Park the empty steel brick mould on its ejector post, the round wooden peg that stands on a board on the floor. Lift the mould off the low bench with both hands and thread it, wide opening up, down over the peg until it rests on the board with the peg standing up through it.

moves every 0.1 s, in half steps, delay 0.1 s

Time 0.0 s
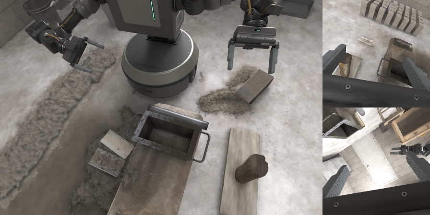C558 R418626397590526465542469585110e331646464 L557607346481541411402491517110e620593441

hold
R499502498506504500500 L504514498507502497500
R500506494519512499495 L510536494517506493500
R502510488534520499500 L519564488530510488500
R503514486545526499497 L524588484543512484500
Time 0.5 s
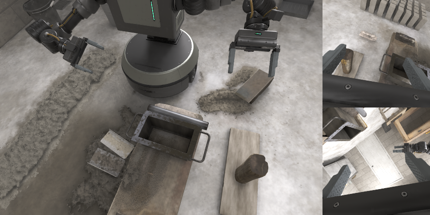C558 R418627396588529462547462580105e331645464 L559612345480549415402493519110e620592440

R500518485554532499500 L529604481551514481500
R500518485556534500496 L532608482552512478500e480514420
R501512487546530500500e496454476 L527588487541508483500e480518430
R501510491530520498500e493462488 L517558493527504491500e487518453
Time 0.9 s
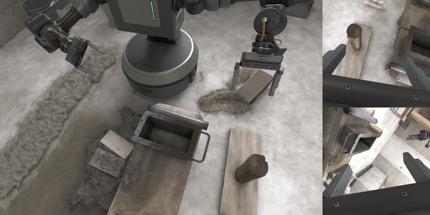C558 R418630393579544457561436547098e331639458 L565633341482578440404499527110e617594428

R498506496517510499500e492474497 L511530495513502495500e491516473
R499504498513508501500 L507522497509500496500e493516479
R499504498513508501500e496478495 L508524494509500496500e493516477
R499504498513508499500 L509524496511500495500e491514478
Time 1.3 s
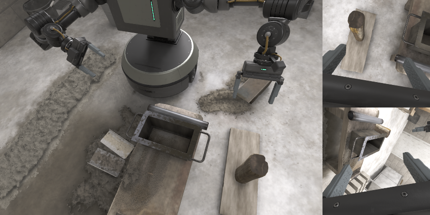C558 R419632392575550456564431532098e330633456 L567640340484584449404499528110e615598421

R498504496513508499500 L507526497512502497500e492510482
R501504497514508498500e501482491 L507526497510502498500e495496489
R500504496517512499497 L510532494512502497500
R500510494530520500500e501456482 L517554489517500495500e488440492
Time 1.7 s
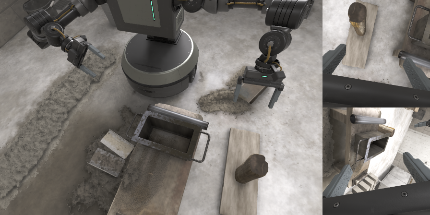C558 R419633391573553457565427521098e330629455 L569646339485588456404499530110e613599417

R500516489544528501500e501430476 L525580483523500497500e476424480
R501516487552536500496e504414472 L530596479520500500500e480462474
R501518487555540501492e513416469 L531600476511498506500e489510474
R502518488551538503500e518422471 L528594473498496512500e508556492
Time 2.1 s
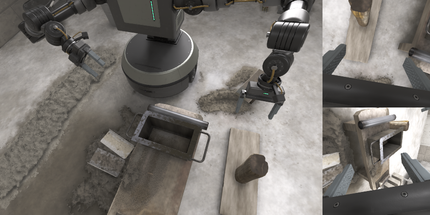C558 R418636389564566461565427482087e330617450 L574663335486594469405496529110e609587413

R501516491545534503500e521432472 L526582474488494514500
R500512494538532502497e520444476 L520572474484494513500e520574522
R500510494529526503500e518454482 L514560477480496510500e509508516
R500510494523520503500e517460484 L511544480477498507500e503472512
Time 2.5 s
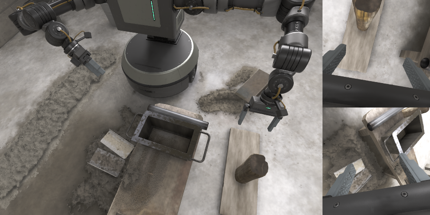C558 R419639387554578469557439445084e334603445 L579680330479590461404489527110e612601413

R500508494520518502500e519472483 L513536484475498508500
R500506496520518502500e519476483 L513538484476498510500
R500508496528524504496e525462481 L515546479467498509500
R501514491537536506500e536444476 L518560471452500509500
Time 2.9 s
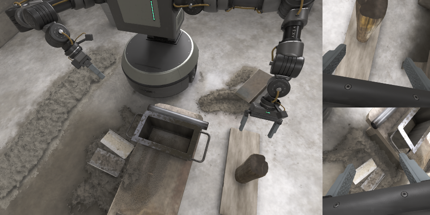C558 R419641386549584475549450429080e338596441 L581688326474580446405488528110e612598415

R502518488542544508495e549436471 L522566469441502509500
R502518488545546509500e556442468 L522558474438504506500
R502518488545550509496e562444468 L519546479442502502500
R503518486544552512500e566454466 L514534486457502501500
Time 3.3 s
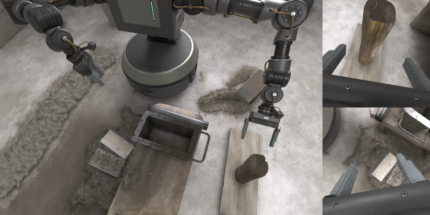C558 R419645383538592490524479405071e347584435 L586700320469551420406495533110e613614416

R503518486541552511495e566466466 L508520492474502500500
R502520484540554512500e569474467 L503508497487500501500
R504522483538554514494e572474470
R504520483535556516500e575476471
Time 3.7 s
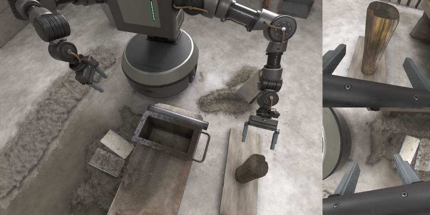C558 R419649380529595505486510402060e361576428 L587704318468538413406500535110e612629418

R505520481532558515494e570490471
R506522478528560514500e563500474
R507524475524562512493e552516474
R508524473520564511500e541520479
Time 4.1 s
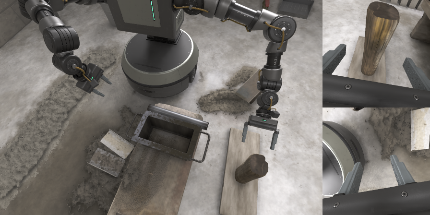C558 R421653376524596516444527421048e376574422 L587704318468538413406500534110e611629418

R509528470514564507492e524524484
R511528465509566505500e504530490
R512530460506568498497
R515532457500568489500
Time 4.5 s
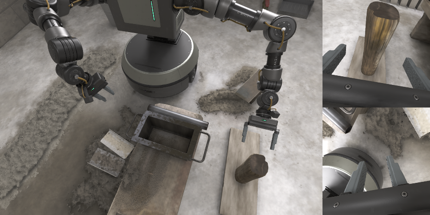C558 R423659369527595514414530459036e382579419 L587704318468538413406500534110e612629418

R516532456496564480500
R518532454492560471500
R521530452492552460500
R523530451496544450500
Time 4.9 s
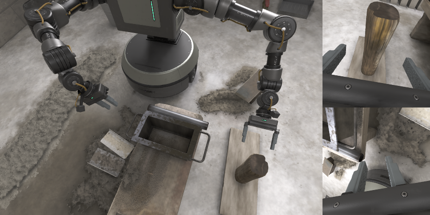C558 R427666359545589495411545500036e371593419 L587704318468538413406500534110e612629418

R524528453502532443500
R521526457506520441500
R516520465506512448500
R513512475504506462500
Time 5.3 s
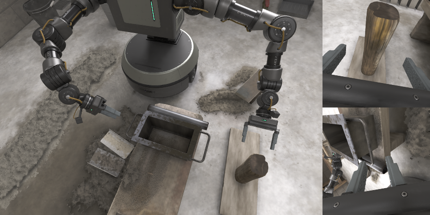C558 R431672350574566485436575519036e363614422 L587704318468538413406500534110e612629418

R509506485503504475500
R504502494
R499502498498500496500
R500500500
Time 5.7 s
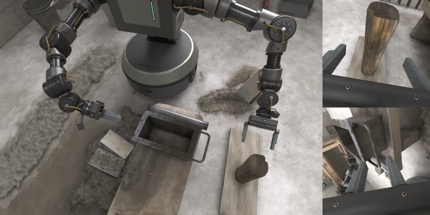C558 R433673347582555485449583521036e365622422 L587704318468538413406500534110e612629418

hold
L497504493
L489510474
L483518455
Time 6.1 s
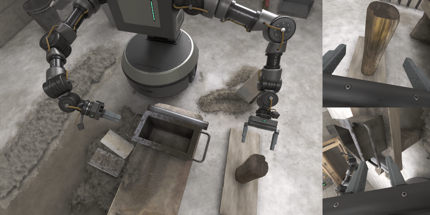C558 R433673347583554484449584521036e365622422 L587705317468538413406500534110e611630418

L478524442
L476526438
L477526440
L480524446
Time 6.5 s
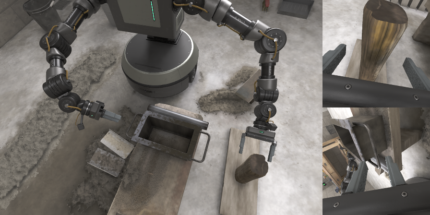C558 R433673347583554484449583521036e365622422 L582710305468537413406500535110e606641414

L480522446
L482520451
L485516459
L490512470
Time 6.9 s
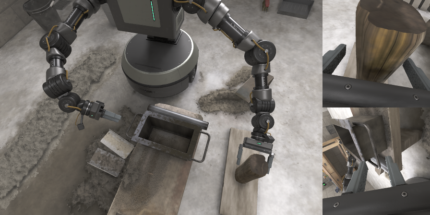C558 R433673347583554484449583521036e365622422 L578714294468537413406500535110e596650407

L494506485
hold
hold
L501498502500500500460
L500498500500500500460
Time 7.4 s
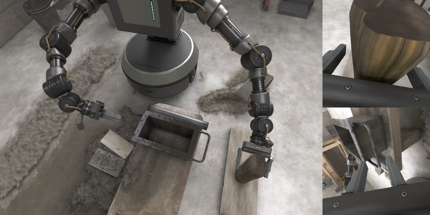C558 R433673347583554484449583521036e365622422 L577716291468538413406500534110e592653404

L500498500500500500460
L500500500500500500460
L500500500500500500460
L500500500500500500460
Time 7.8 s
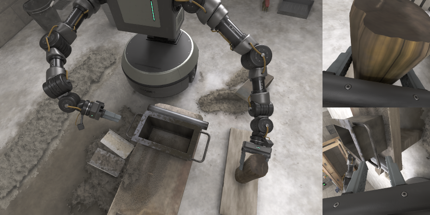C558 R433673347583554484449584521036e365622422 L577716291468538413406500534071e592652404

L498500501500500500490
L498500501500500500490
L498500501500500500490
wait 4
L498500512500498500500
L497500523500496500500
L495500539500494500500
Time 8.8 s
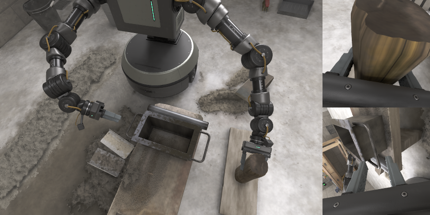C558 R433673347583554484449583521036e365622422 L577716292469538413406500534070e593652404

L493500551500492500500
L491500562500490500500
L489500572500490500500
L489500583500490500500
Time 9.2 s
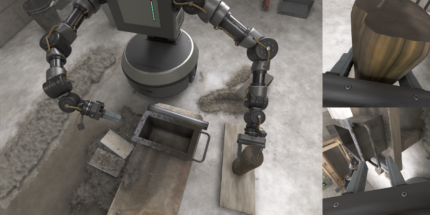C558 R433673347583554485449584521036e365622422 L576716303476538410403500526070e600649411

L487500588500488500500
L486500590500486500500
L485500589501486502500
L486500590501486502500
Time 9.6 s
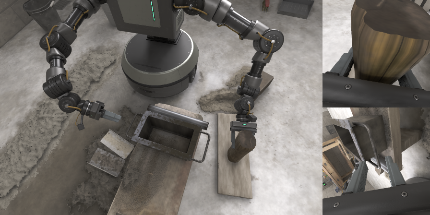C558 R433673347583554485449584521036e365622422 L573716320485537408401501516070e606644419

L486500590501486502500e513490521
L486500592500486500500
L486500592500484500500
L488500592500484500500
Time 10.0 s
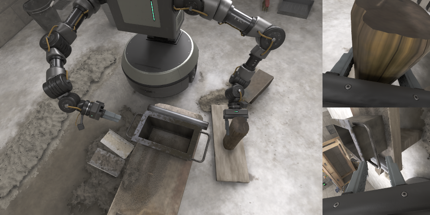C558 R433673347583554485449583521036e365622422 L571716339494537407400501507070e609642424

L487500583501484502500
L491500571501486502500
L491500562501488502500
L495500550501488502500
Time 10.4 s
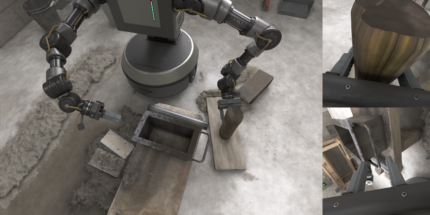C558 R433673347583554485449584521036e365622422 L569716354502537407400501498070e610646430

L496500536
L497500523
L498500510498496501500
hold
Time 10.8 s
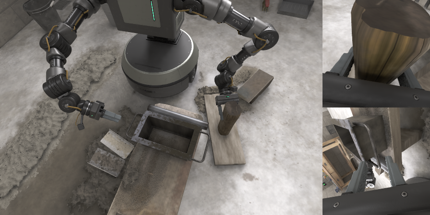C558 R433673347583554485449584521036e365622422 L568716359505538408400500495070e609649434

hold
hold
hold
hold
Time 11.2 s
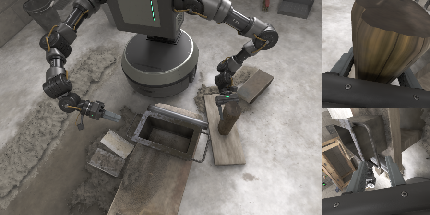C558 R433673347583554484449584521036e365622422 L568716359505537407400500495070e609650434

hold
hold
L498500505500494500500
L500500504501490502500
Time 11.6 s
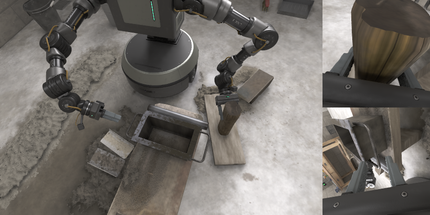C558 R433673347583554484449583521036e365622422 L568716359505537407400500495070e609650434

L500500504500488500500
L502500504500486500500
L502500504500482500500e485538526
L502500504500482500500
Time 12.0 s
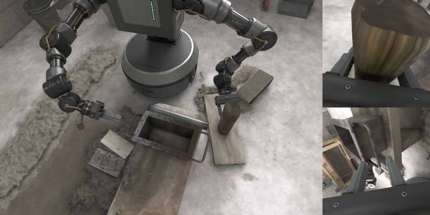C558 R433673347583554484449583521036e365622422 L568716359508538408400500491070e609651435

L502500504500482500500e480544530
L503500503500482500500
L503500501500482500500e479544528
L503500501497482499500
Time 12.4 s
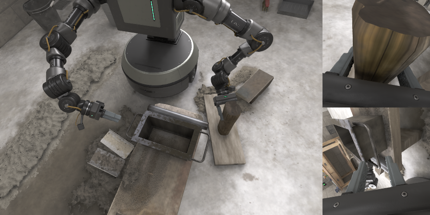C558 R433673347583554484449584521036e365622422 L568716360515538409401500484071e607656439

L503500501497480499500e472550531
L504498500499480498500
L506498500499478498500e466554532
L506498500499478498500
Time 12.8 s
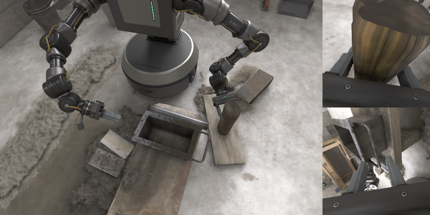C558 R433673347583554484449583521036e365622422 L568716360519539410402499479071e605660443

L506498500497478499500e459560532
L506498500497478499500
L506498500497478499500e455558532
L506498498499482498500
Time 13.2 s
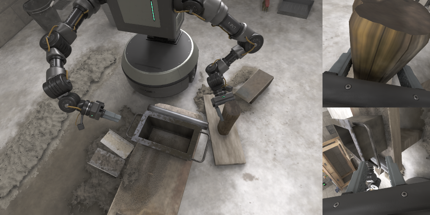C558 R433673347583554484449583521036e365622422 L568716360526538411404500471072e601666447

L506498498499486498500
hold
hold
L514498498497488499500e477526518
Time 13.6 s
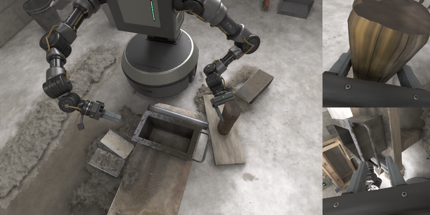C558 R433673347583554484449583521036e365622422 L568716360529538412405500469073e599669450

L526498500497484499500e478526524
L538498502499482498500e479524528
L541498505499482498500e485518532
L544498506499484498500e487514531
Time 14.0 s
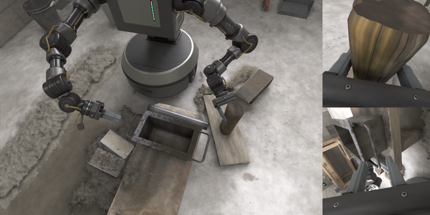C558 R433673347583554484449583521036e365622422 L573716360534538414407500463073e597671453

L542498506499486498500e494508522
L533498506499490498500
L521498504499494498500
L505498502499494498500
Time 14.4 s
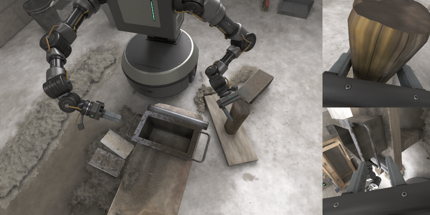C558 R433673347583554485449583521036e365622422 L580716361541538417410500456073e596672457

L492498501499494498500e469530515
L478498500500490500500e441556525
L467498499500486500500e414574527
R500500500 L460498497499486498500e398578521
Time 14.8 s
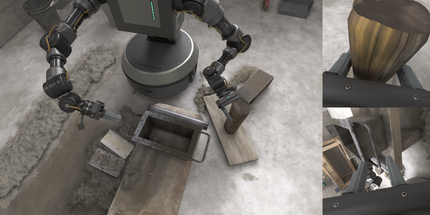C558 R433673347583554485449583521036e365622422 L578716361544538419412500452073e592677460

R500500500 L457498496497488499500e399568512
L464500496498490501500e425548497
L472500496499492503500e463524483
hold
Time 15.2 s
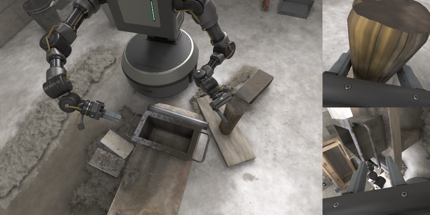C558 R433673347583554484449583521036e365622422 L571716361550538422416500445073e575689462

hold
R500498500
hold
hold
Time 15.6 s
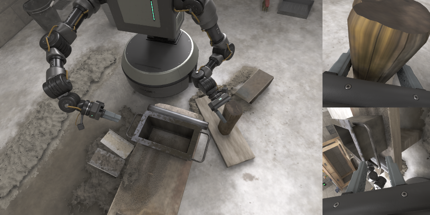C558 R433673347583554484449584521036e365622422 L571716361551538423417500445073e574690461

L497498499
hold
hold
hold
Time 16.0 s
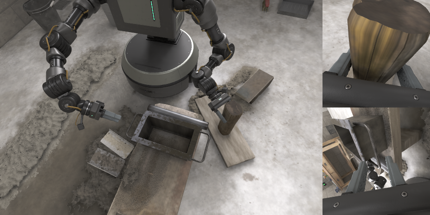C558 R433673347583554484449583521036e365622422 L570716361551538423417500445073e574690461

hold
hold
hold
hold
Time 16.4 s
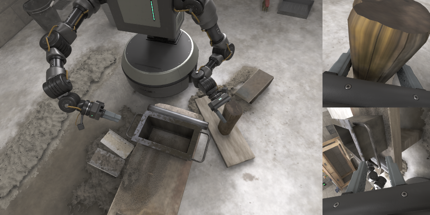C558 R433673347583554484449583521036e365622422 L570716361551538423417500445073e574690461

hold
hold
hold
hold
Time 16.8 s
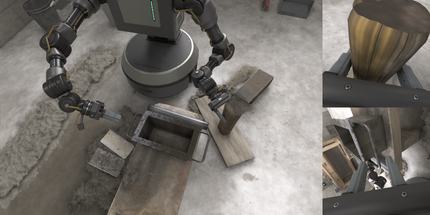C558 R433673347583554485449583521036e365622422 L570716361551538423417500445073e574690461

hold
hold
hold
hold
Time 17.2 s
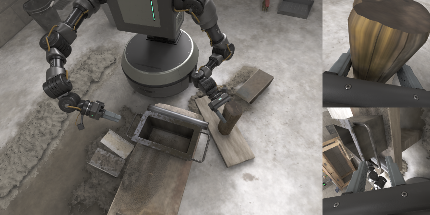C558 R433673347583554484449583521036e365622422 L570716361551538423417500445073e574690461

hold
hold
hold
hold
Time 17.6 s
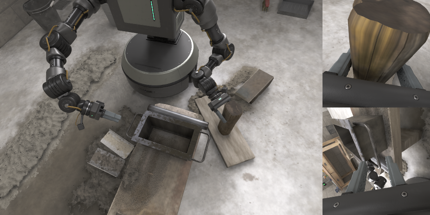C558 R433673347583554484449583521036e365622422 L570716361551538423417500445073e574690461

hold
hold
hold
hold
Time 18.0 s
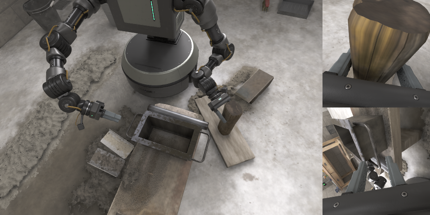C558 R433673347583554484449583521036e365622422 L570716361551538423417500445073e574690461

hold
hold
hold
hold
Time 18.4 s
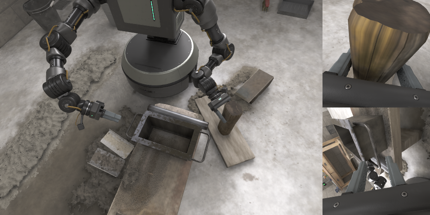C558 R433673347583554484449584521036e365622422 L570716361551538423417500445073e574690461

hold
L500500500500500500500
hold
hold
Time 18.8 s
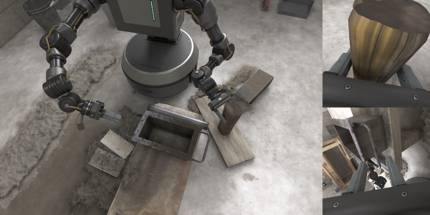C558 R433673347583554484449584521036e365622422 L570716361551538423417500445073e574690461

hold
hold
L500500500500500500537
hold
hold
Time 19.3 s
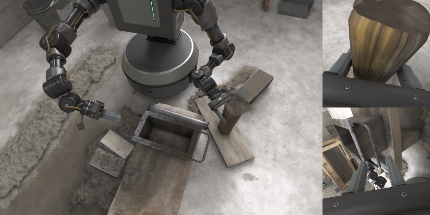C558 R433673347583554484449584521036e365622422 L570716361551538423417500445080e574690461

hold
hold
hold
L500492500499502498500
L497476499497508497500e510494520
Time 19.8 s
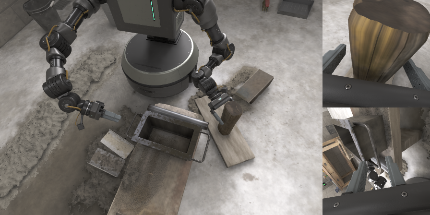C558 R433673347583554484449584521036e365622422 L570716361551538423417500445110e574690461

L499458498492518497500e532478530
L500444500490526498500
L500434500488530496500
L498428501488532496500
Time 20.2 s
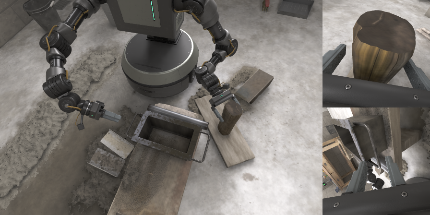C558 R433673347583554484449584521036e365622422 L570708361542533416411499455110e581685465

L496428502488534496500
L496428502488534496500
L489428494488534498500
L476428480492532501500
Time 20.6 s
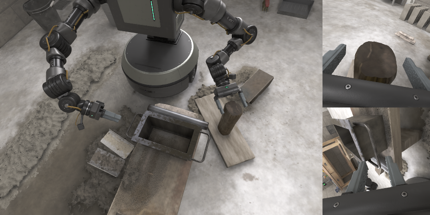C558 R433673347583554484449584521036e365622422 L570693361522524405403499477110e602666465

L458436461497528508492
L440446440504524514500e532434404
L431460427508518518486e516450392
L426468420510514520500
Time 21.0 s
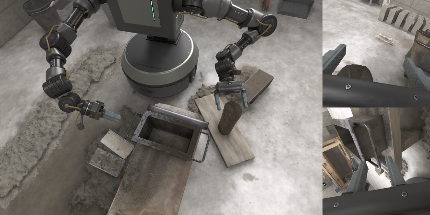C558 R433673347583554484449584521036e365622422 L561679353500523403400493498104e613648451

L424474421513510521494
L424474421513510521500
L424474421515512520492
L425474419517514521500
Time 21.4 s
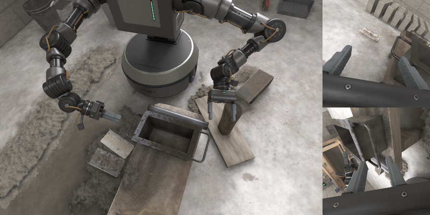C558 R433673347583554484449583521036e365622422 L545673336488529405403478506090e612642430

L431478423519516520491
L439482426524518520500
L450488436527522519491
L466494454528526516500
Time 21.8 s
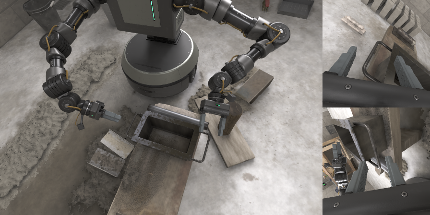C558 R433673347583554484449583521036e365622422 L530668320473538412408463512073e607637414

L482502473527528513492
L500508489527530508500
L515512500526530506492
L525514509528530504500
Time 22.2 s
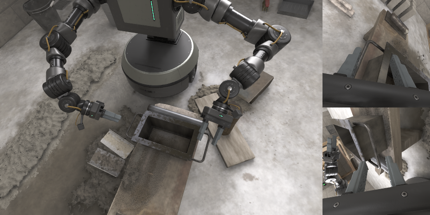C558 R433673347583554484449583521036e365622422 L526668313454551427415452520056e604634407

L530516514525528503493
L530516514522528502500
L527514513520524502497
L517508510516518502500
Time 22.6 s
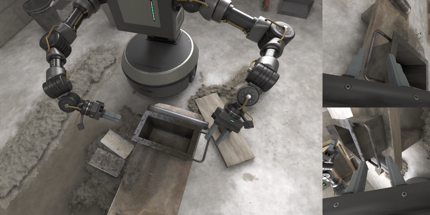C558 R433673347583554484449584521036e365622422 L532672315440561448421446528041e604629405

L509504507509510501500
hold
L503502501502502499500
L500500500
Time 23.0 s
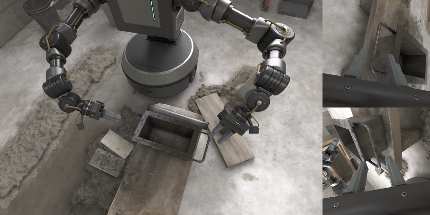C558 R433673347583554484449583521036e365622422 L535673317435564458424442531038e603629403

hold
hold
hold
R514510496 L490510491
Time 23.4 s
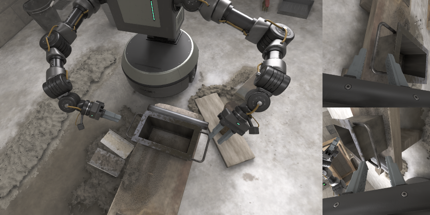C558 R433673347583554484449584521036e365622422 L535673317435564459424442531038e602629403

R527520493 L478524483500500500497
R540530492 L469536478
R544530490 L464538476
R548532491 L464536476
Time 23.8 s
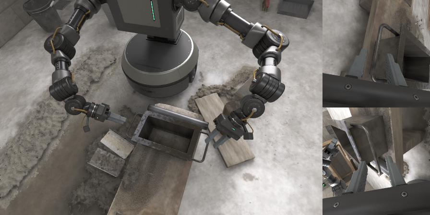C558 R439677346583554485449584521036e369624420 L530678313435564460424442531035e599633400

R546530492 L465536478
R538524493500500500500 L471528482
R526518496 L479520485
R514510498 L488510492
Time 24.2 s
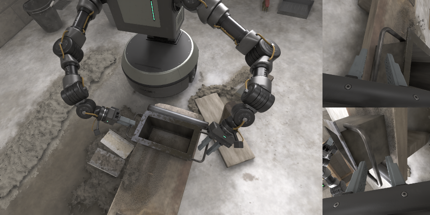C558 R448683344583554485449584521036e378628417 L523685309435564459424442531035e592639395

L495504498
hold
R500498500500500500464 L502500499500500500465
hold
hold
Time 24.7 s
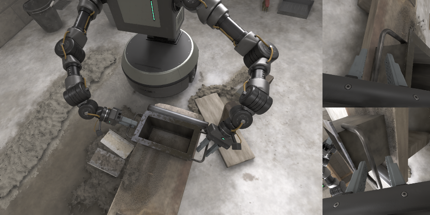C558 R449684344583554485449583521036e380628417 L522686308435564459424442531035e590640394

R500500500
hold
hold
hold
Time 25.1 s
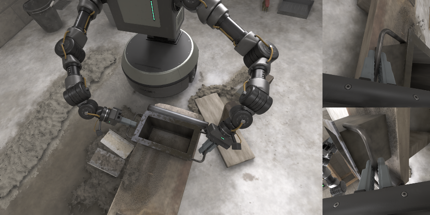C558 R449684344583554485449584521009e380628417 L522686308435564459425442531009e590640394

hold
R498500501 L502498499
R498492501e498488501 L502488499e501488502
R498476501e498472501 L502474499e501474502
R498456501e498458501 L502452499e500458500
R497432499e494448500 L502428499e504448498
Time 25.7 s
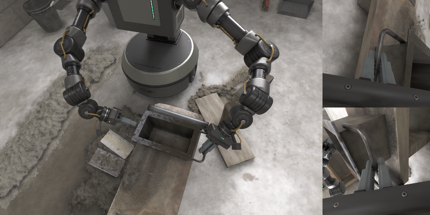C558 R449683344582555486448583522009e380626417 L522685308435564460424442530009e590639394

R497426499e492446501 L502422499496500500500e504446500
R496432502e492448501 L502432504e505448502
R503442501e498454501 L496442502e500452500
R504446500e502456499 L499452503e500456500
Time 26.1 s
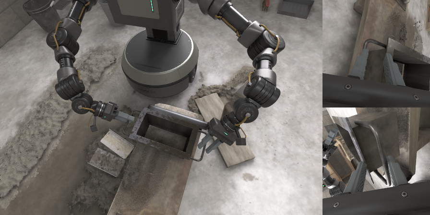C558 R448670344582555485448583521046e379616417 L522671308435564459424443531030e590628394

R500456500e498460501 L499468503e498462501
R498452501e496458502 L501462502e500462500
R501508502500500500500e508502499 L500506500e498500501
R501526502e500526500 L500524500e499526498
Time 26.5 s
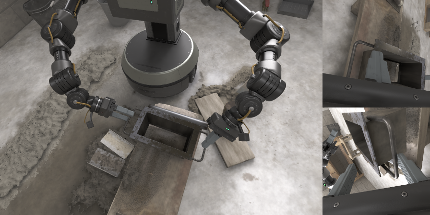C558 R449662344582555485448583521083e380607417 L522663308435564459424443532000e590619394

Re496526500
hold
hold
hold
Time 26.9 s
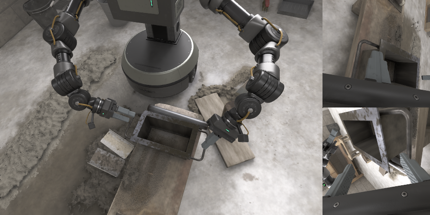C558 R449665344582555485448583521087e380610417 L522666308435564459424443532000e590622394

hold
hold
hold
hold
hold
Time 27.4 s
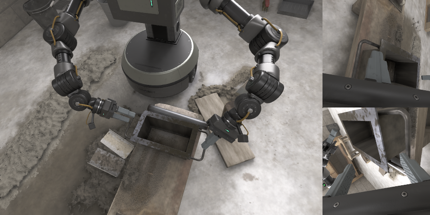C558 R449666344582555485448583521086e380610417 L522667308435564459424443531000e590622394

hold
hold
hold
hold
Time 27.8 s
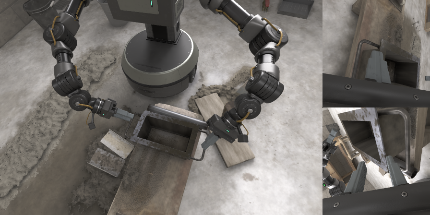C558 R449666344582555485448583521032e380610417 L522667308435564459424443531000e590622394

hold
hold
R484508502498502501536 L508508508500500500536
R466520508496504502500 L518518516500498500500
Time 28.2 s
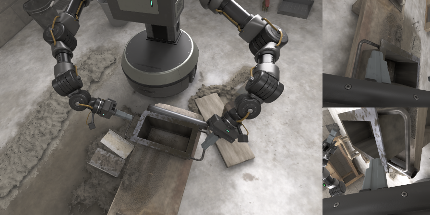C558 R449666344582555485448583521000e380610417 L522667308435564459424443531000e590622394

R454530510495506504500 L525526524
R452532509495508504500 L526530526500498500500
R457536507495508504500 L523536523500498500500
R469540504495506504500 L513540516500498500500
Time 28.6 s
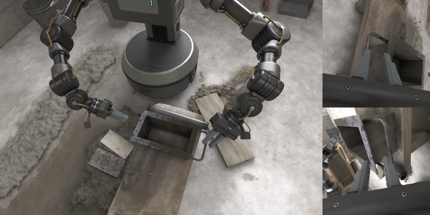C558 R441671346580556480447582521033e372614421 L527672312435564458424443530030e595623398

R495536498 L497538503
R518532492498502501500 L481534491
R533528491 L473530483
R533528491 L471530482
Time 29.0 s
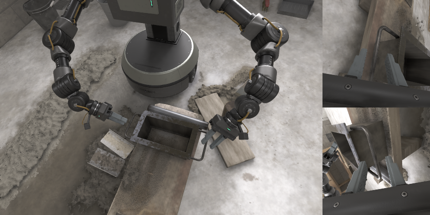C558 R439679345579557476446582520036e372619422 L527680313436564458424443530036e594626400

R530522490 L473526483
R527518491 L479520487
R516510496 L488510492
hold
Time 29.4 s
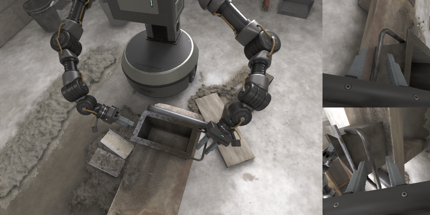C558 R445684343578557476446582520036e380621420 L521685310436564458424443530036e588631396

L500500500
R500500500500500500464 L501500502500498500464
hold
hold
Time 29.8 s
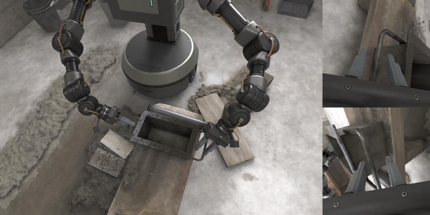C558 R446685343578557476446582520036e381621420 L521686309436564458423443529036e588631396

hold
hold
hold
hold
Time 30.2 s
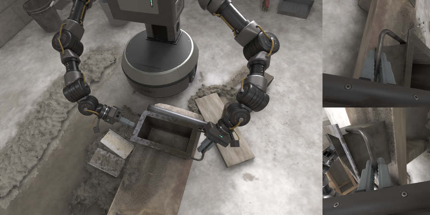C558 R447684343579557476447582520009e381621420 L521686309436564457423443529009e588631396

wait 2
R496506502 L499498498
R496498502e496490502 L499490498e499490498
R496482502e496474502 L499474498e499474498
R496460502e494460502 L499452498e499460498
R498434501e491450499 L500430500e504450498
R498428501e491450499 L502426499e504448500
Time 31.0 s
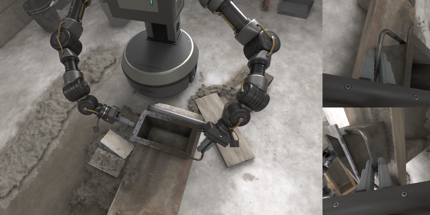C558 R446681343578558476446581521009e380615420 L520682309436565459423443529009e587625396

R496434502e490450502 L505432502e507448501
R496444502e492454501 L505442502e505454502
R496450502e496458502 L504448500e503458501
R494464502e501468502 L503464501e498468501
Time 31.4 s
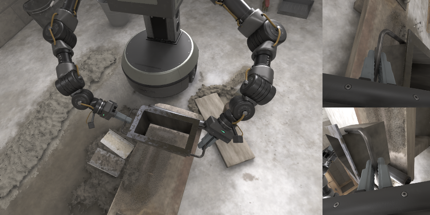C558 R446671343578558476446582521009e379607420 L520672309436564458423443529009e588617396

hold
R496488502
hold
L504484500
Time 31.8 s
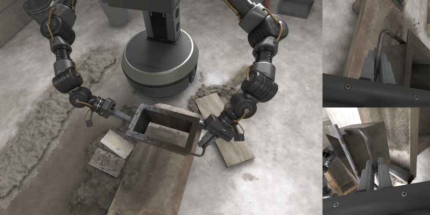C558 R446668343578558476446582521009e380604420 L520670309436564458424442529009e587614396

hold
R502488506 L510486504
R512488512 L520486511
R526486522501498497500 L534486518
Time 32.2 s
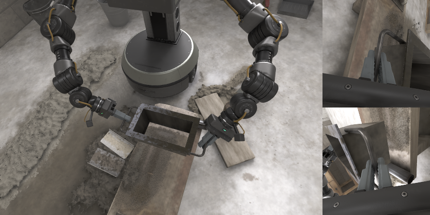C558 R447668343578558476446582521009e380604420 L521669309436564458424442529009e588614396

R538486530501496497500 L545484525
R552488537501496497500 L558486530497500499500
R564486545503494497500 L570486538
R575486551505494496500 L579486543500502500500
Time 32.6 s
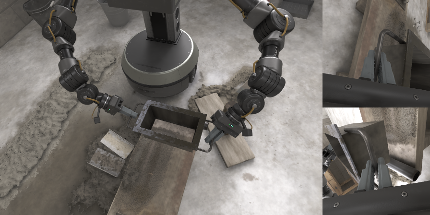C558 R457668349579558478446582521009e380608422 L531669315435564458424443530009e597609403

R581486555504494494500 L583486543
R583486559504496494500e515524505 L583488543499504498500
R581486559502496495500e517524504 L580488542499506498500
R582486561502496495500e520522502 L579486539497506499500
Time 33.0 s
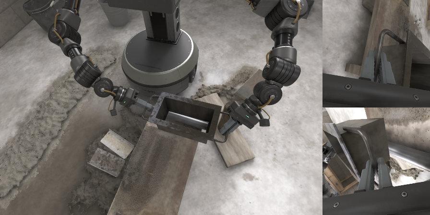C558 R472668358580557482447582522009e383612423 L545669323434564460425442531009e604603409

R582486561504498494500e523524503 L576488538499508498500
R582486561504500494500e528528506 L573488535499510498500
R580486562504500494500e531528507 L570486532499510498500
R580486562504500494500e534528510 L567488531499510498500
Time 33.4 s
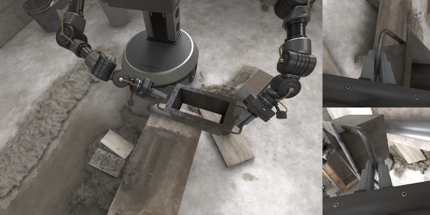C558 R489668370581556484449582525009e388618424 L560669330432564464427442536009e609594414

R580486562504502494500e537528511 L565488527499512498500
R580486562502504495500e540530512 L563488526499512498500
R580486562502506495500e543530515 L560488525499512498500
R577486559502506495500e546528516 L555490523499512498500
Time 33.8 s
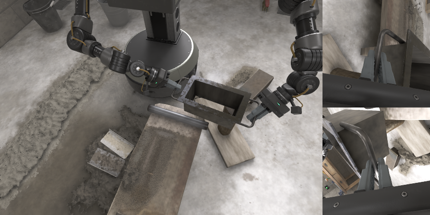C558 R506668382582554482451583529009e396624427 L574669336429564470430442542009e611590414

R574486558502506495500e547526515 L550490522497514499500
R565488551502506495500e544530518 L543490519500512500500
R554486542502504495500e543534525 L537490515500508500500
R542486532502502495500 L529488512498506501500
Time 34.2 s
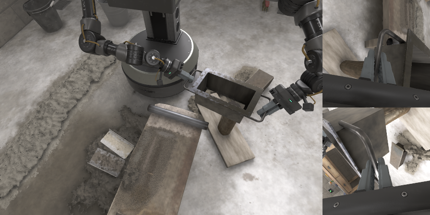C558 R522668393582554478455583533009e406631431 L584669340427564477434443549009e608590410

R530488526 L521490509498504501500
R518490516500500496500 L513488505
L505488502499500498500
R500488504500498496500
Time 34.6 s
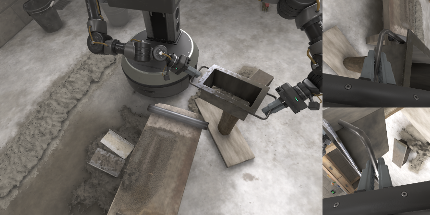C558 R529668398582553477456583535009e412635434 L589669342426564480437443552009e606590406

hold
hold
R500490500 L501492497
R500496496 L501496493498500501500
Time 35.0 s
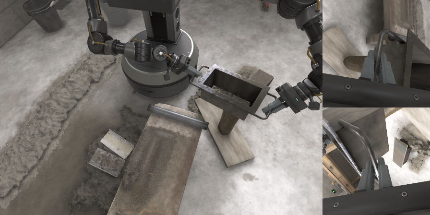C558 R529667398582552477457583535009e412635434 L589669342426564480436443552009e606590406

R502502495 L502500490
R501510497 L501506493
R499512503 L502510499
R497514503 L501514502
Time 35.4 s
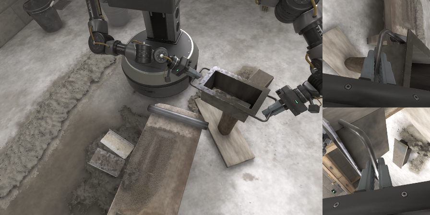C558 R530670397582552477457583535009e413635435 L589672340426564480437443552009e603592403

R497516503 L501516502
R496520502 L500518500
R498518501 L500516500
R499514503 L501512502
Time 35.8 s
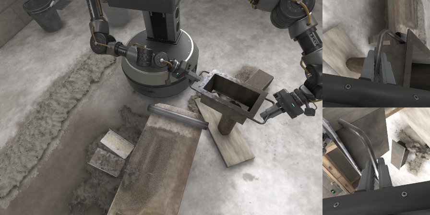C558 R530676397583552478457583534009e414637437 L589678340425564480437442552009e601596401

R499504503 L501502502
hold
hold
hold
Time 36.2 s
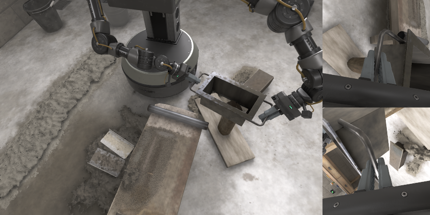C558 R530679397583552478457583535009e414639438 L589681340425564480437443552009e599599400

Re497488488 L503488501
Re493472473
Re492462464
Re494460464
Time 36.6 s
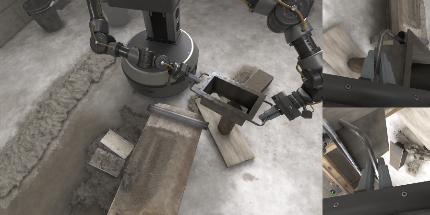C558 R530679397583552478457583535009e414636436 L589681340425564480437443552009e599599400

Re497466471
hold
hold
hold
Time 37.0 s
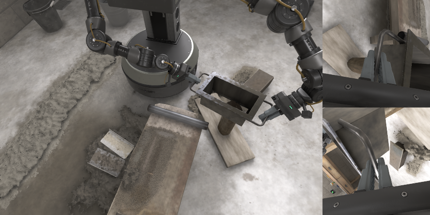C558 R530679397583552478457583535009e413630431 L589681340425564480437442552009e598599400

R498492501 L501488502
R498498501e496504495 L501494502e502504499
R499506503e496514495 L501504502e502514499
R498516501e497526497 L501516502e503524501
R498526501e497534499 L503524501e503530503
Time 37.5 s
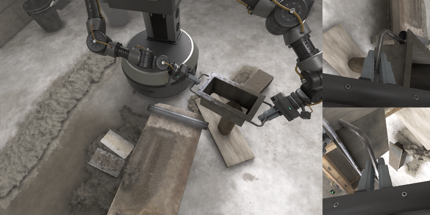C558 R530682397583552478457583535009e413632430 L589684340425564480437443552009e598601399

R498536501e498542501 L503532501e500538500
R498542501e499546503 L503540501e497544497
R498538501499502498500e498544501 L500536500e500542500
R499534503e497542499 L500532500e503538501
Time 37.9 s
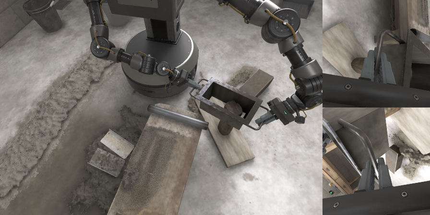C558 R530692397583552478457583535009e413640431 L589694340425564480437442552009e597610399

R498530501e497540499 L502528499e503536501
R498528501e497540499 L503526501e505534502
R498530501e496542500 L503528501e505534502
R498528501e497540499 L503526501e506534504
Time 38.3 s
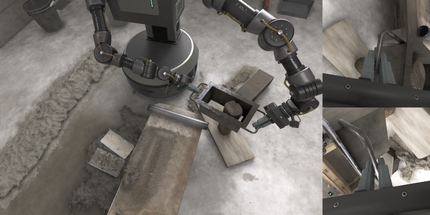C558 R530701397583552478457583535009e413649431 L589703340425564480437442552009e597619399

R497528499e497540499 L502526499e505534502
R498530501e497540499 L502528499e503534501
R498530501e497540499 L503528501e503536501
R498528501e497540499 L503526501e505534502
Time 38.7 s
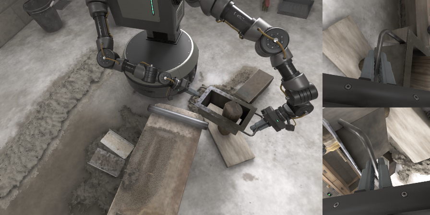C558 R530710397583552478457583535009e413657431 L589711340425564480437443552009e597628399

R497526499e497540499 L503524501e506532504
R497526499e497540499 L502524499e505532502
R498530501e498542501 L503528501e503534503
R500530500e497540499 L502526499e505534502
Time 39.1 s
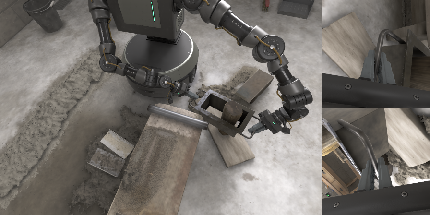C558 R530718397583552478457583535009e413666431 L589719340425564480437442552009e597636399

R500530500e497542499 L502526499e505534502
R498530501e497542499 L502528499e503536501
R498530501e497540499 L503528501e503536503
R500530500e497540499 L503528501e505534502
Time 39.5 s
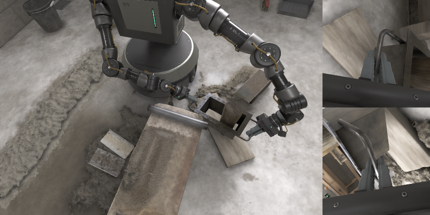C558 R530726397582552478457583535009e413675431 L589728340425564480437442552009e597645399

R500528500e497540499 L504526500e506534504
R499528498e497540499 L502526499e505534502
R499528498e497540499 L502526499e505534502
R498524501e495540498 L502522499e508530503
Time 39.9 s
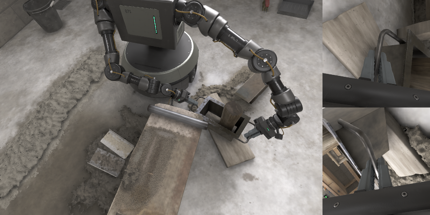C558 R530735397583552478457583535009e413683431 L589737340426564480437443552009e597654399

R498516501e494536496 L502514499e511524506
R499506498e499524498 L504502498e505518502
Le498508501
hold
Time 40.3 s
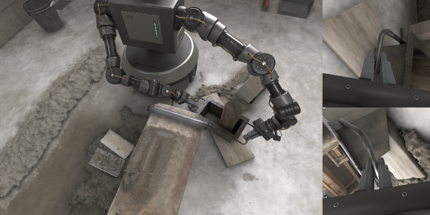C558 R530738397583551477458584535009e412690430 L589741340426564480437443552009e598660399

hold
hold
L503498501
R500512500501500502531 L500506500500500500529
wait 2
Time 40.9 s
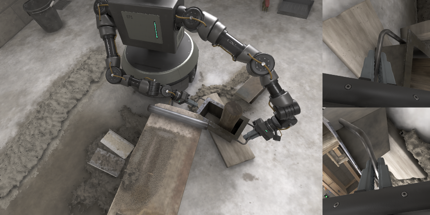C558 R530738397583551477458584534009e412690430 L589741340425564480437443552009e597660399

hold
hold
hold
R496500500 L503498501
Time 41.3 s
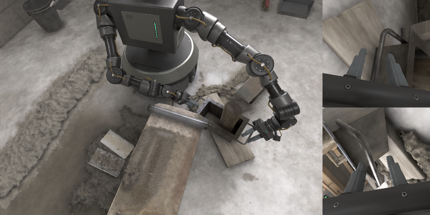C558 R530739397583551477457584535040e413690430 L589741340426564480437443552038e597661399

R483488505e478508505 L515486505
R469474509e463514509 L530472509
R463470511e458518513 L536466509
R469472509e467516514 L532472508
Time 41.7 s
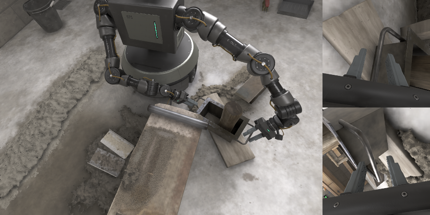C558 R527737398583552477457583535040e409692431 L592739341425564480437443552038e598659399

R483484505 L518486506
L505494502
hold
hold
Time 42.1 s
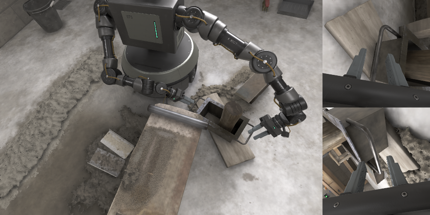C558 R522733399582552477457583535040e404694433 L596735342425564480437443552038e599657400

R500498500 L500498500
R500490500e500494500 L500490500e506488504
R500476500e500480500 L500476500e506474504
R500462500e500464500 L502460499e503460503
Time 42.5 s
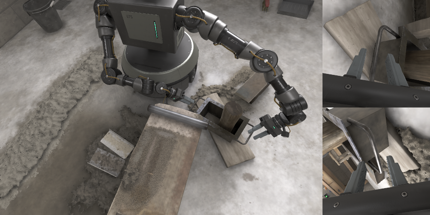C558 R522732399583552477457583535040e404693433 L596734342425564480437443552038e600656400

R500450500e499454498 L500450500e503450503
R500446500e499452498 L500446500e505448502
R500450500e499456498 L500450500e503450503
R500456500e500458500 L500456500e500456500
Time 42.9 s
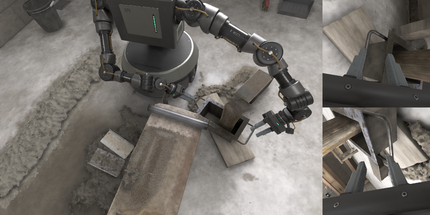C558 R522721399583552477457583535040e404685433 L596723342426564480437443552038e601646401

R500458500e500458500 L500458500e500458500
R500458500e500458500 L498458501e500458500
R500458500e500458500 L501458502e500458500
R500460500e500458500 L500458500e499458498
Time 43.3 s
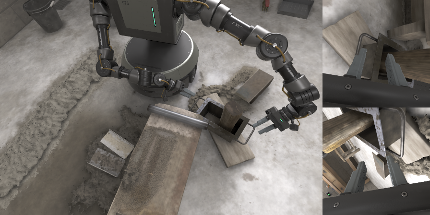C558 R522712399583552477457583535040e404676433 L596714342426564480437443552038e601637401

R500466500e501460502 L500466500e494464496
R500478500e502470504 L500478500e493478494
Le496492495
hold
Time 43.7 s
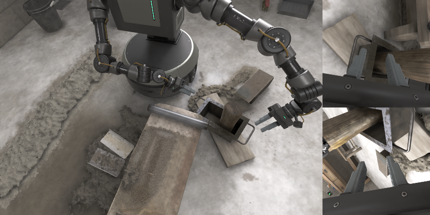C558 R522706399583552477457583535040e404668433 L597708342426564480437443552038e600630400

hold
hold
hold
R491478499498500501500e490502502 L502508516496512495508
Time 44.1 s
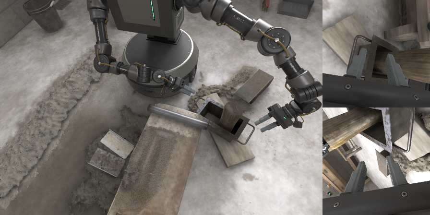C558 R523706399583552477457583535040e404668433 L597708342426564480437443552038e600630400

R480456500496500502500e482502503 L506516534491528493524
R474436500494500502500 L512526554484542492500
R469428498494500502500 L513536568478554490526
R464426496493500503500e471482488 L507540584471558493500
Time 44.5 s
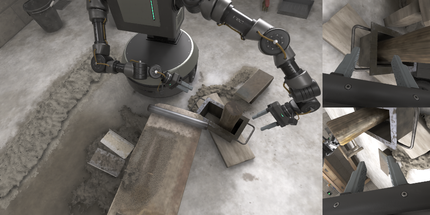C558 R518696399582552476456584532040e401667433 L598713351426566491448451570068e600630401

R458432494493500503500e471486493 L500536589467554499527
R465450495494500502500 L493524572470536502500
R472470494 L486512549476516506500
R477480497498500501500 L482504534479506507500
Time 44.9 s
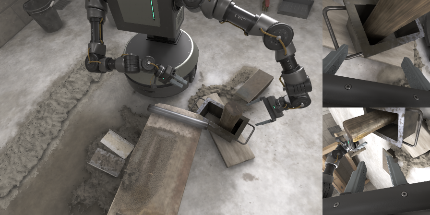C558 R511684398581552473455584529040e395663431 L598720367425567501474470592103e605628407

R479478496498500501500 L483502531479504507500
R479480496496500502500 L482500529479504507500
R477480497 L481500527481500506507
R474480496496500502500 L476498521482492508500e514492529
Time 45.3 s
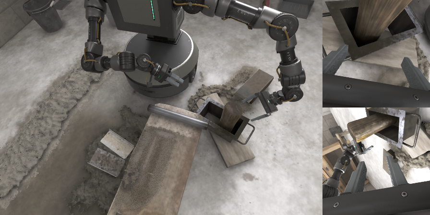C558 R506680397580552472454585527040e391661429 L594720373422563494479483596103e612625417

R474480494 L474494515482484508500e509496522
R474482494498500501500 L470490512482480510500
R474482496496500502500 L473490513482480508500
R467480494496500502500 L469490513482474508500
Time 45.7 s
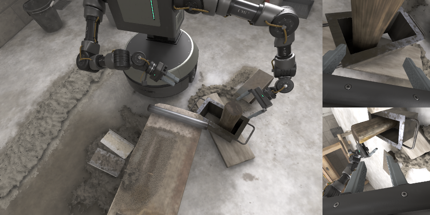C558 R500676396580552471454585525040e386658429 L588719376421557477469495595110e614623422

R450470488494500502500 L457482507478458509500
R434462486493500503500 L451476501476442510500
R428460484493500503500e436460498 L454472500480434508500
R433462485493498503500 L461472501485432511500
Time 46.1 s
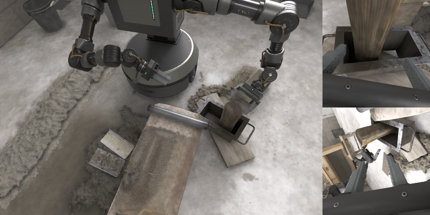C558 R489669394579553468452585522040e378653428 L579715377431546444440507579110e615621425

R448472489494498502500 L470474500491430510500
R466480492496500502500 L475476502496432510500
R483492496 L479478502498436510500
L482482503499444509500e501548545
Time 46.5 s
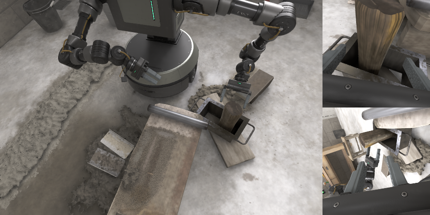C558 R479664392578553467451585518040e368647429 L573709378464539415409505540110e616625429

R500500500 L488488503500460506500e501542549
L493490505500474504500e501530539
L496496502499488503500
hold
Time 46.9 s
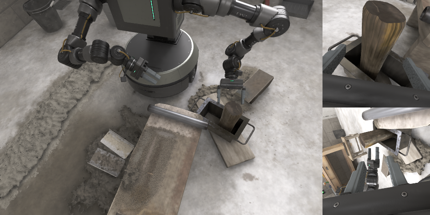C558 R479664392578553467451585518040e367646429 L571707378487538408401500514110e616633437

hold
hold
L497502493500496500500
L493506483500490500500e497522519
L488510470500482500500e489546531
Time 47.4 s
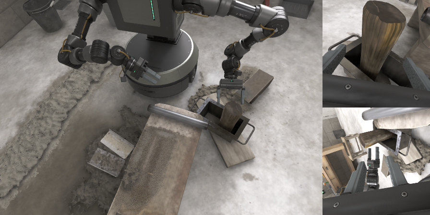C558 R479664392578553467451585518040e367646429 L570707378488538408401500513110e616635438

L488514462500476500500e481564538
L491518452500472500500e470578538
L497520451500470500500
L502518454500470500500
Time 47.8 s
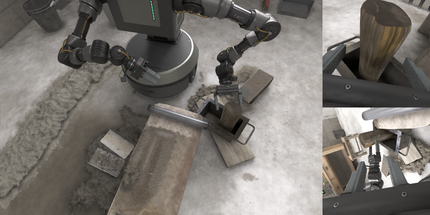C558 R479664392578553467451585518040e367646429 L568710370503537407400500496110e612647446

L506518456500472500500
L507514465500478500500
L506510474500482500500
L505506485
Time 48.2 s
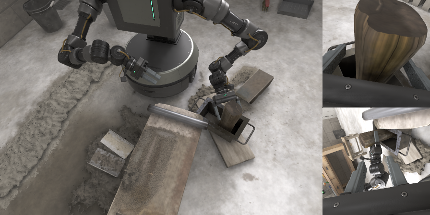C558 R479664392578553467451585518040e367646429 L569714361522537410403500477110e604662447

hold
hold
L498498501500500500460
L500498500500500500460
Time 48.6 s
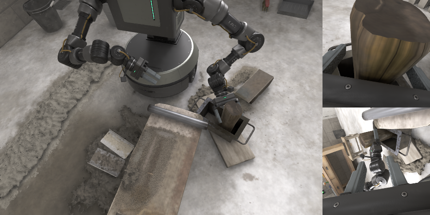C558 R479664392578553467451585518040e367646429 L570715359526537411404500473110e602665447

L500500500500500500460
L500500500500500500460
L498500501500500500460
L498498501500500500460
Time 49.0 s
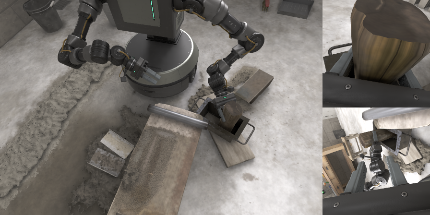C558 R479664392578553467451585518040e367646429 L570715359526537411404500472070e602665447

L498498501500500500490
L498498501500500500490
L498498501500500500490
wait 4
L506498493500502500500
L514498486500504500500
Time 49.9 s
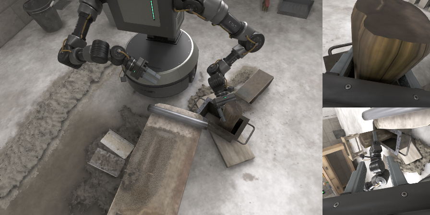C558 R479664392578553467451585518040e367646429 L570715359526537411404500472070e602664447

L527498476500508500500
L541498463499510498500
L551498455499514498500
L555498451501516497500
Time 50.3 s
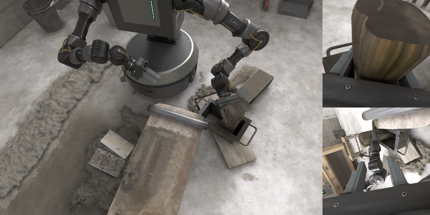C558 R479664392578553467451585518040e367646429 L573715356521537410403499477070e606658444

L557498444501518497500
L559498439501520497500
L555498434498520496500
L551498431498522496500
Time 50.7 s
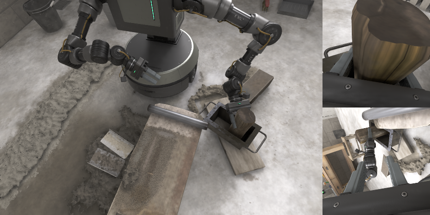C558 R479664392578553467451585518040e367646429 L583715346511538408401499487070e612645435

L546498429498522496500
L541498427498524496500
L533498423498524496500
L525498420499524498500
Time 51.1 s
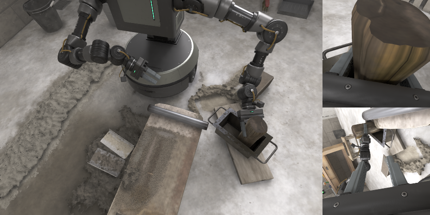C558 R479664392578553467451585518040e367646429 L592715333501538407400499499071e612640430

L514498418499524498500
L500498418499524498500
L488498418499524498500
L476498421499524498500
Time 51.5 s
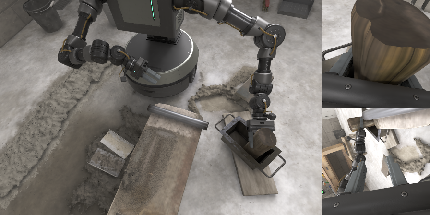C558 R479664392578553467451585518040e367646429 L595715317488538408401499513071e608644424

L465498426499524498500
L456498432499522498500
L448496437497520499500
L445496445497518499500
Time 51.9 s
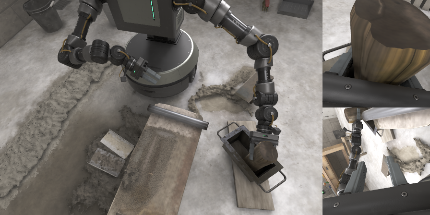C558 R479664392578553467451585518040e367646429 L590715302475538411404500527072e600650414

L447496455497516499500
L453496465497514499500
L461496475497512499500
L468496481497510499500
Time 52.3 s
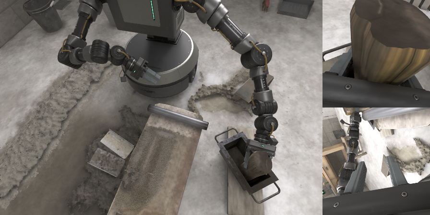C558 R479664392578553467451585518040e367646429 L581715292466538414407500537072e592653405

L477496486
hold
hold
hold
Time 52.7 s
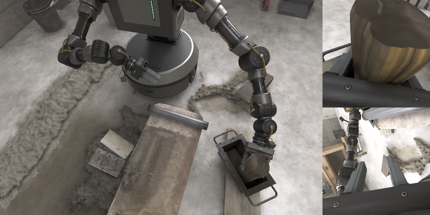C558 R479664392578553467451585518040e367646429 L578715290464538415408500539072e590654403

L491494499500504500538
L492494501
hold
L497494503
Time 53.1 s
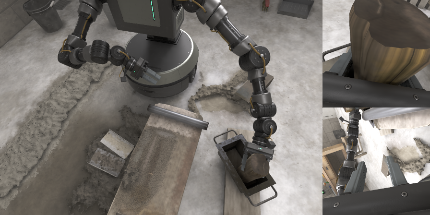C558 R479664392578553467451585518040e367646429 L577715290464538415408500539079e590653403

L503492512500502500500
L516486528
L524480548
L530470561
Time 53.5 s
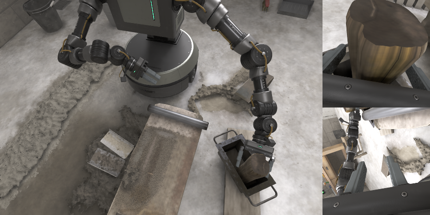C558 R479664392578553467451585518040e367646429 L578713293462537415409500541110e593652406

L524460564502496499500
L516448560506492498500
L503434555507490497500
L496426554510488498500
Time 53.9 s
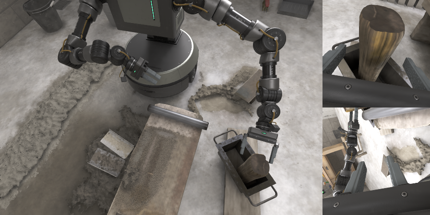C558 R479664392578553467451585518040e367646429 L583705306466539415407500537110e607639416

L493422551512484497500
L491420547514482496500
L490424543512482497500
L492432538509484496500
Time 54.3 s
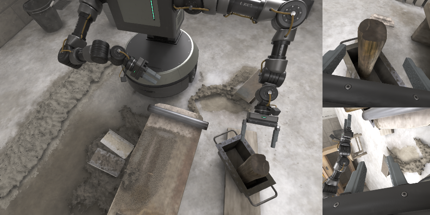C558 R479664392578553467451585518040e367646429 L582689317476547415404500527110e613610416

L496450528507490497500
L499466518506494498500
L499482509504496498500
hold
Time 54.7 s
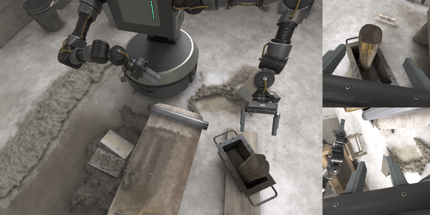C558 R479664392578553467451585518040e367646429 L580678323485552416402501518110e610590413

hold
hold
hold
hold
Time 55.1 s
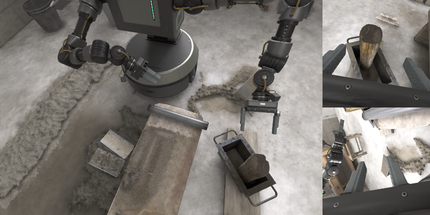C558 R479664392578553467451585518040e367646429 L580677324486553416402501517110e610589413

hold
hold
hold
hold
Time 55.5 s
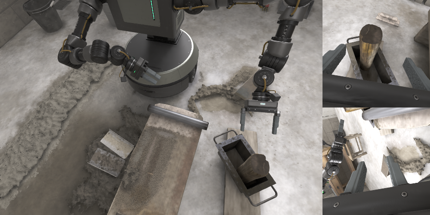C558 R479664392578553467451585518040e367646429 L580677324486553416402501518110e610589413

hold
hold
hold
hold
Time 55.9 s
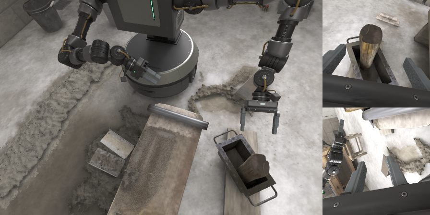C558 R479664392578553467451585518040e367646429 L580677324486553416402501518110e610589413

done
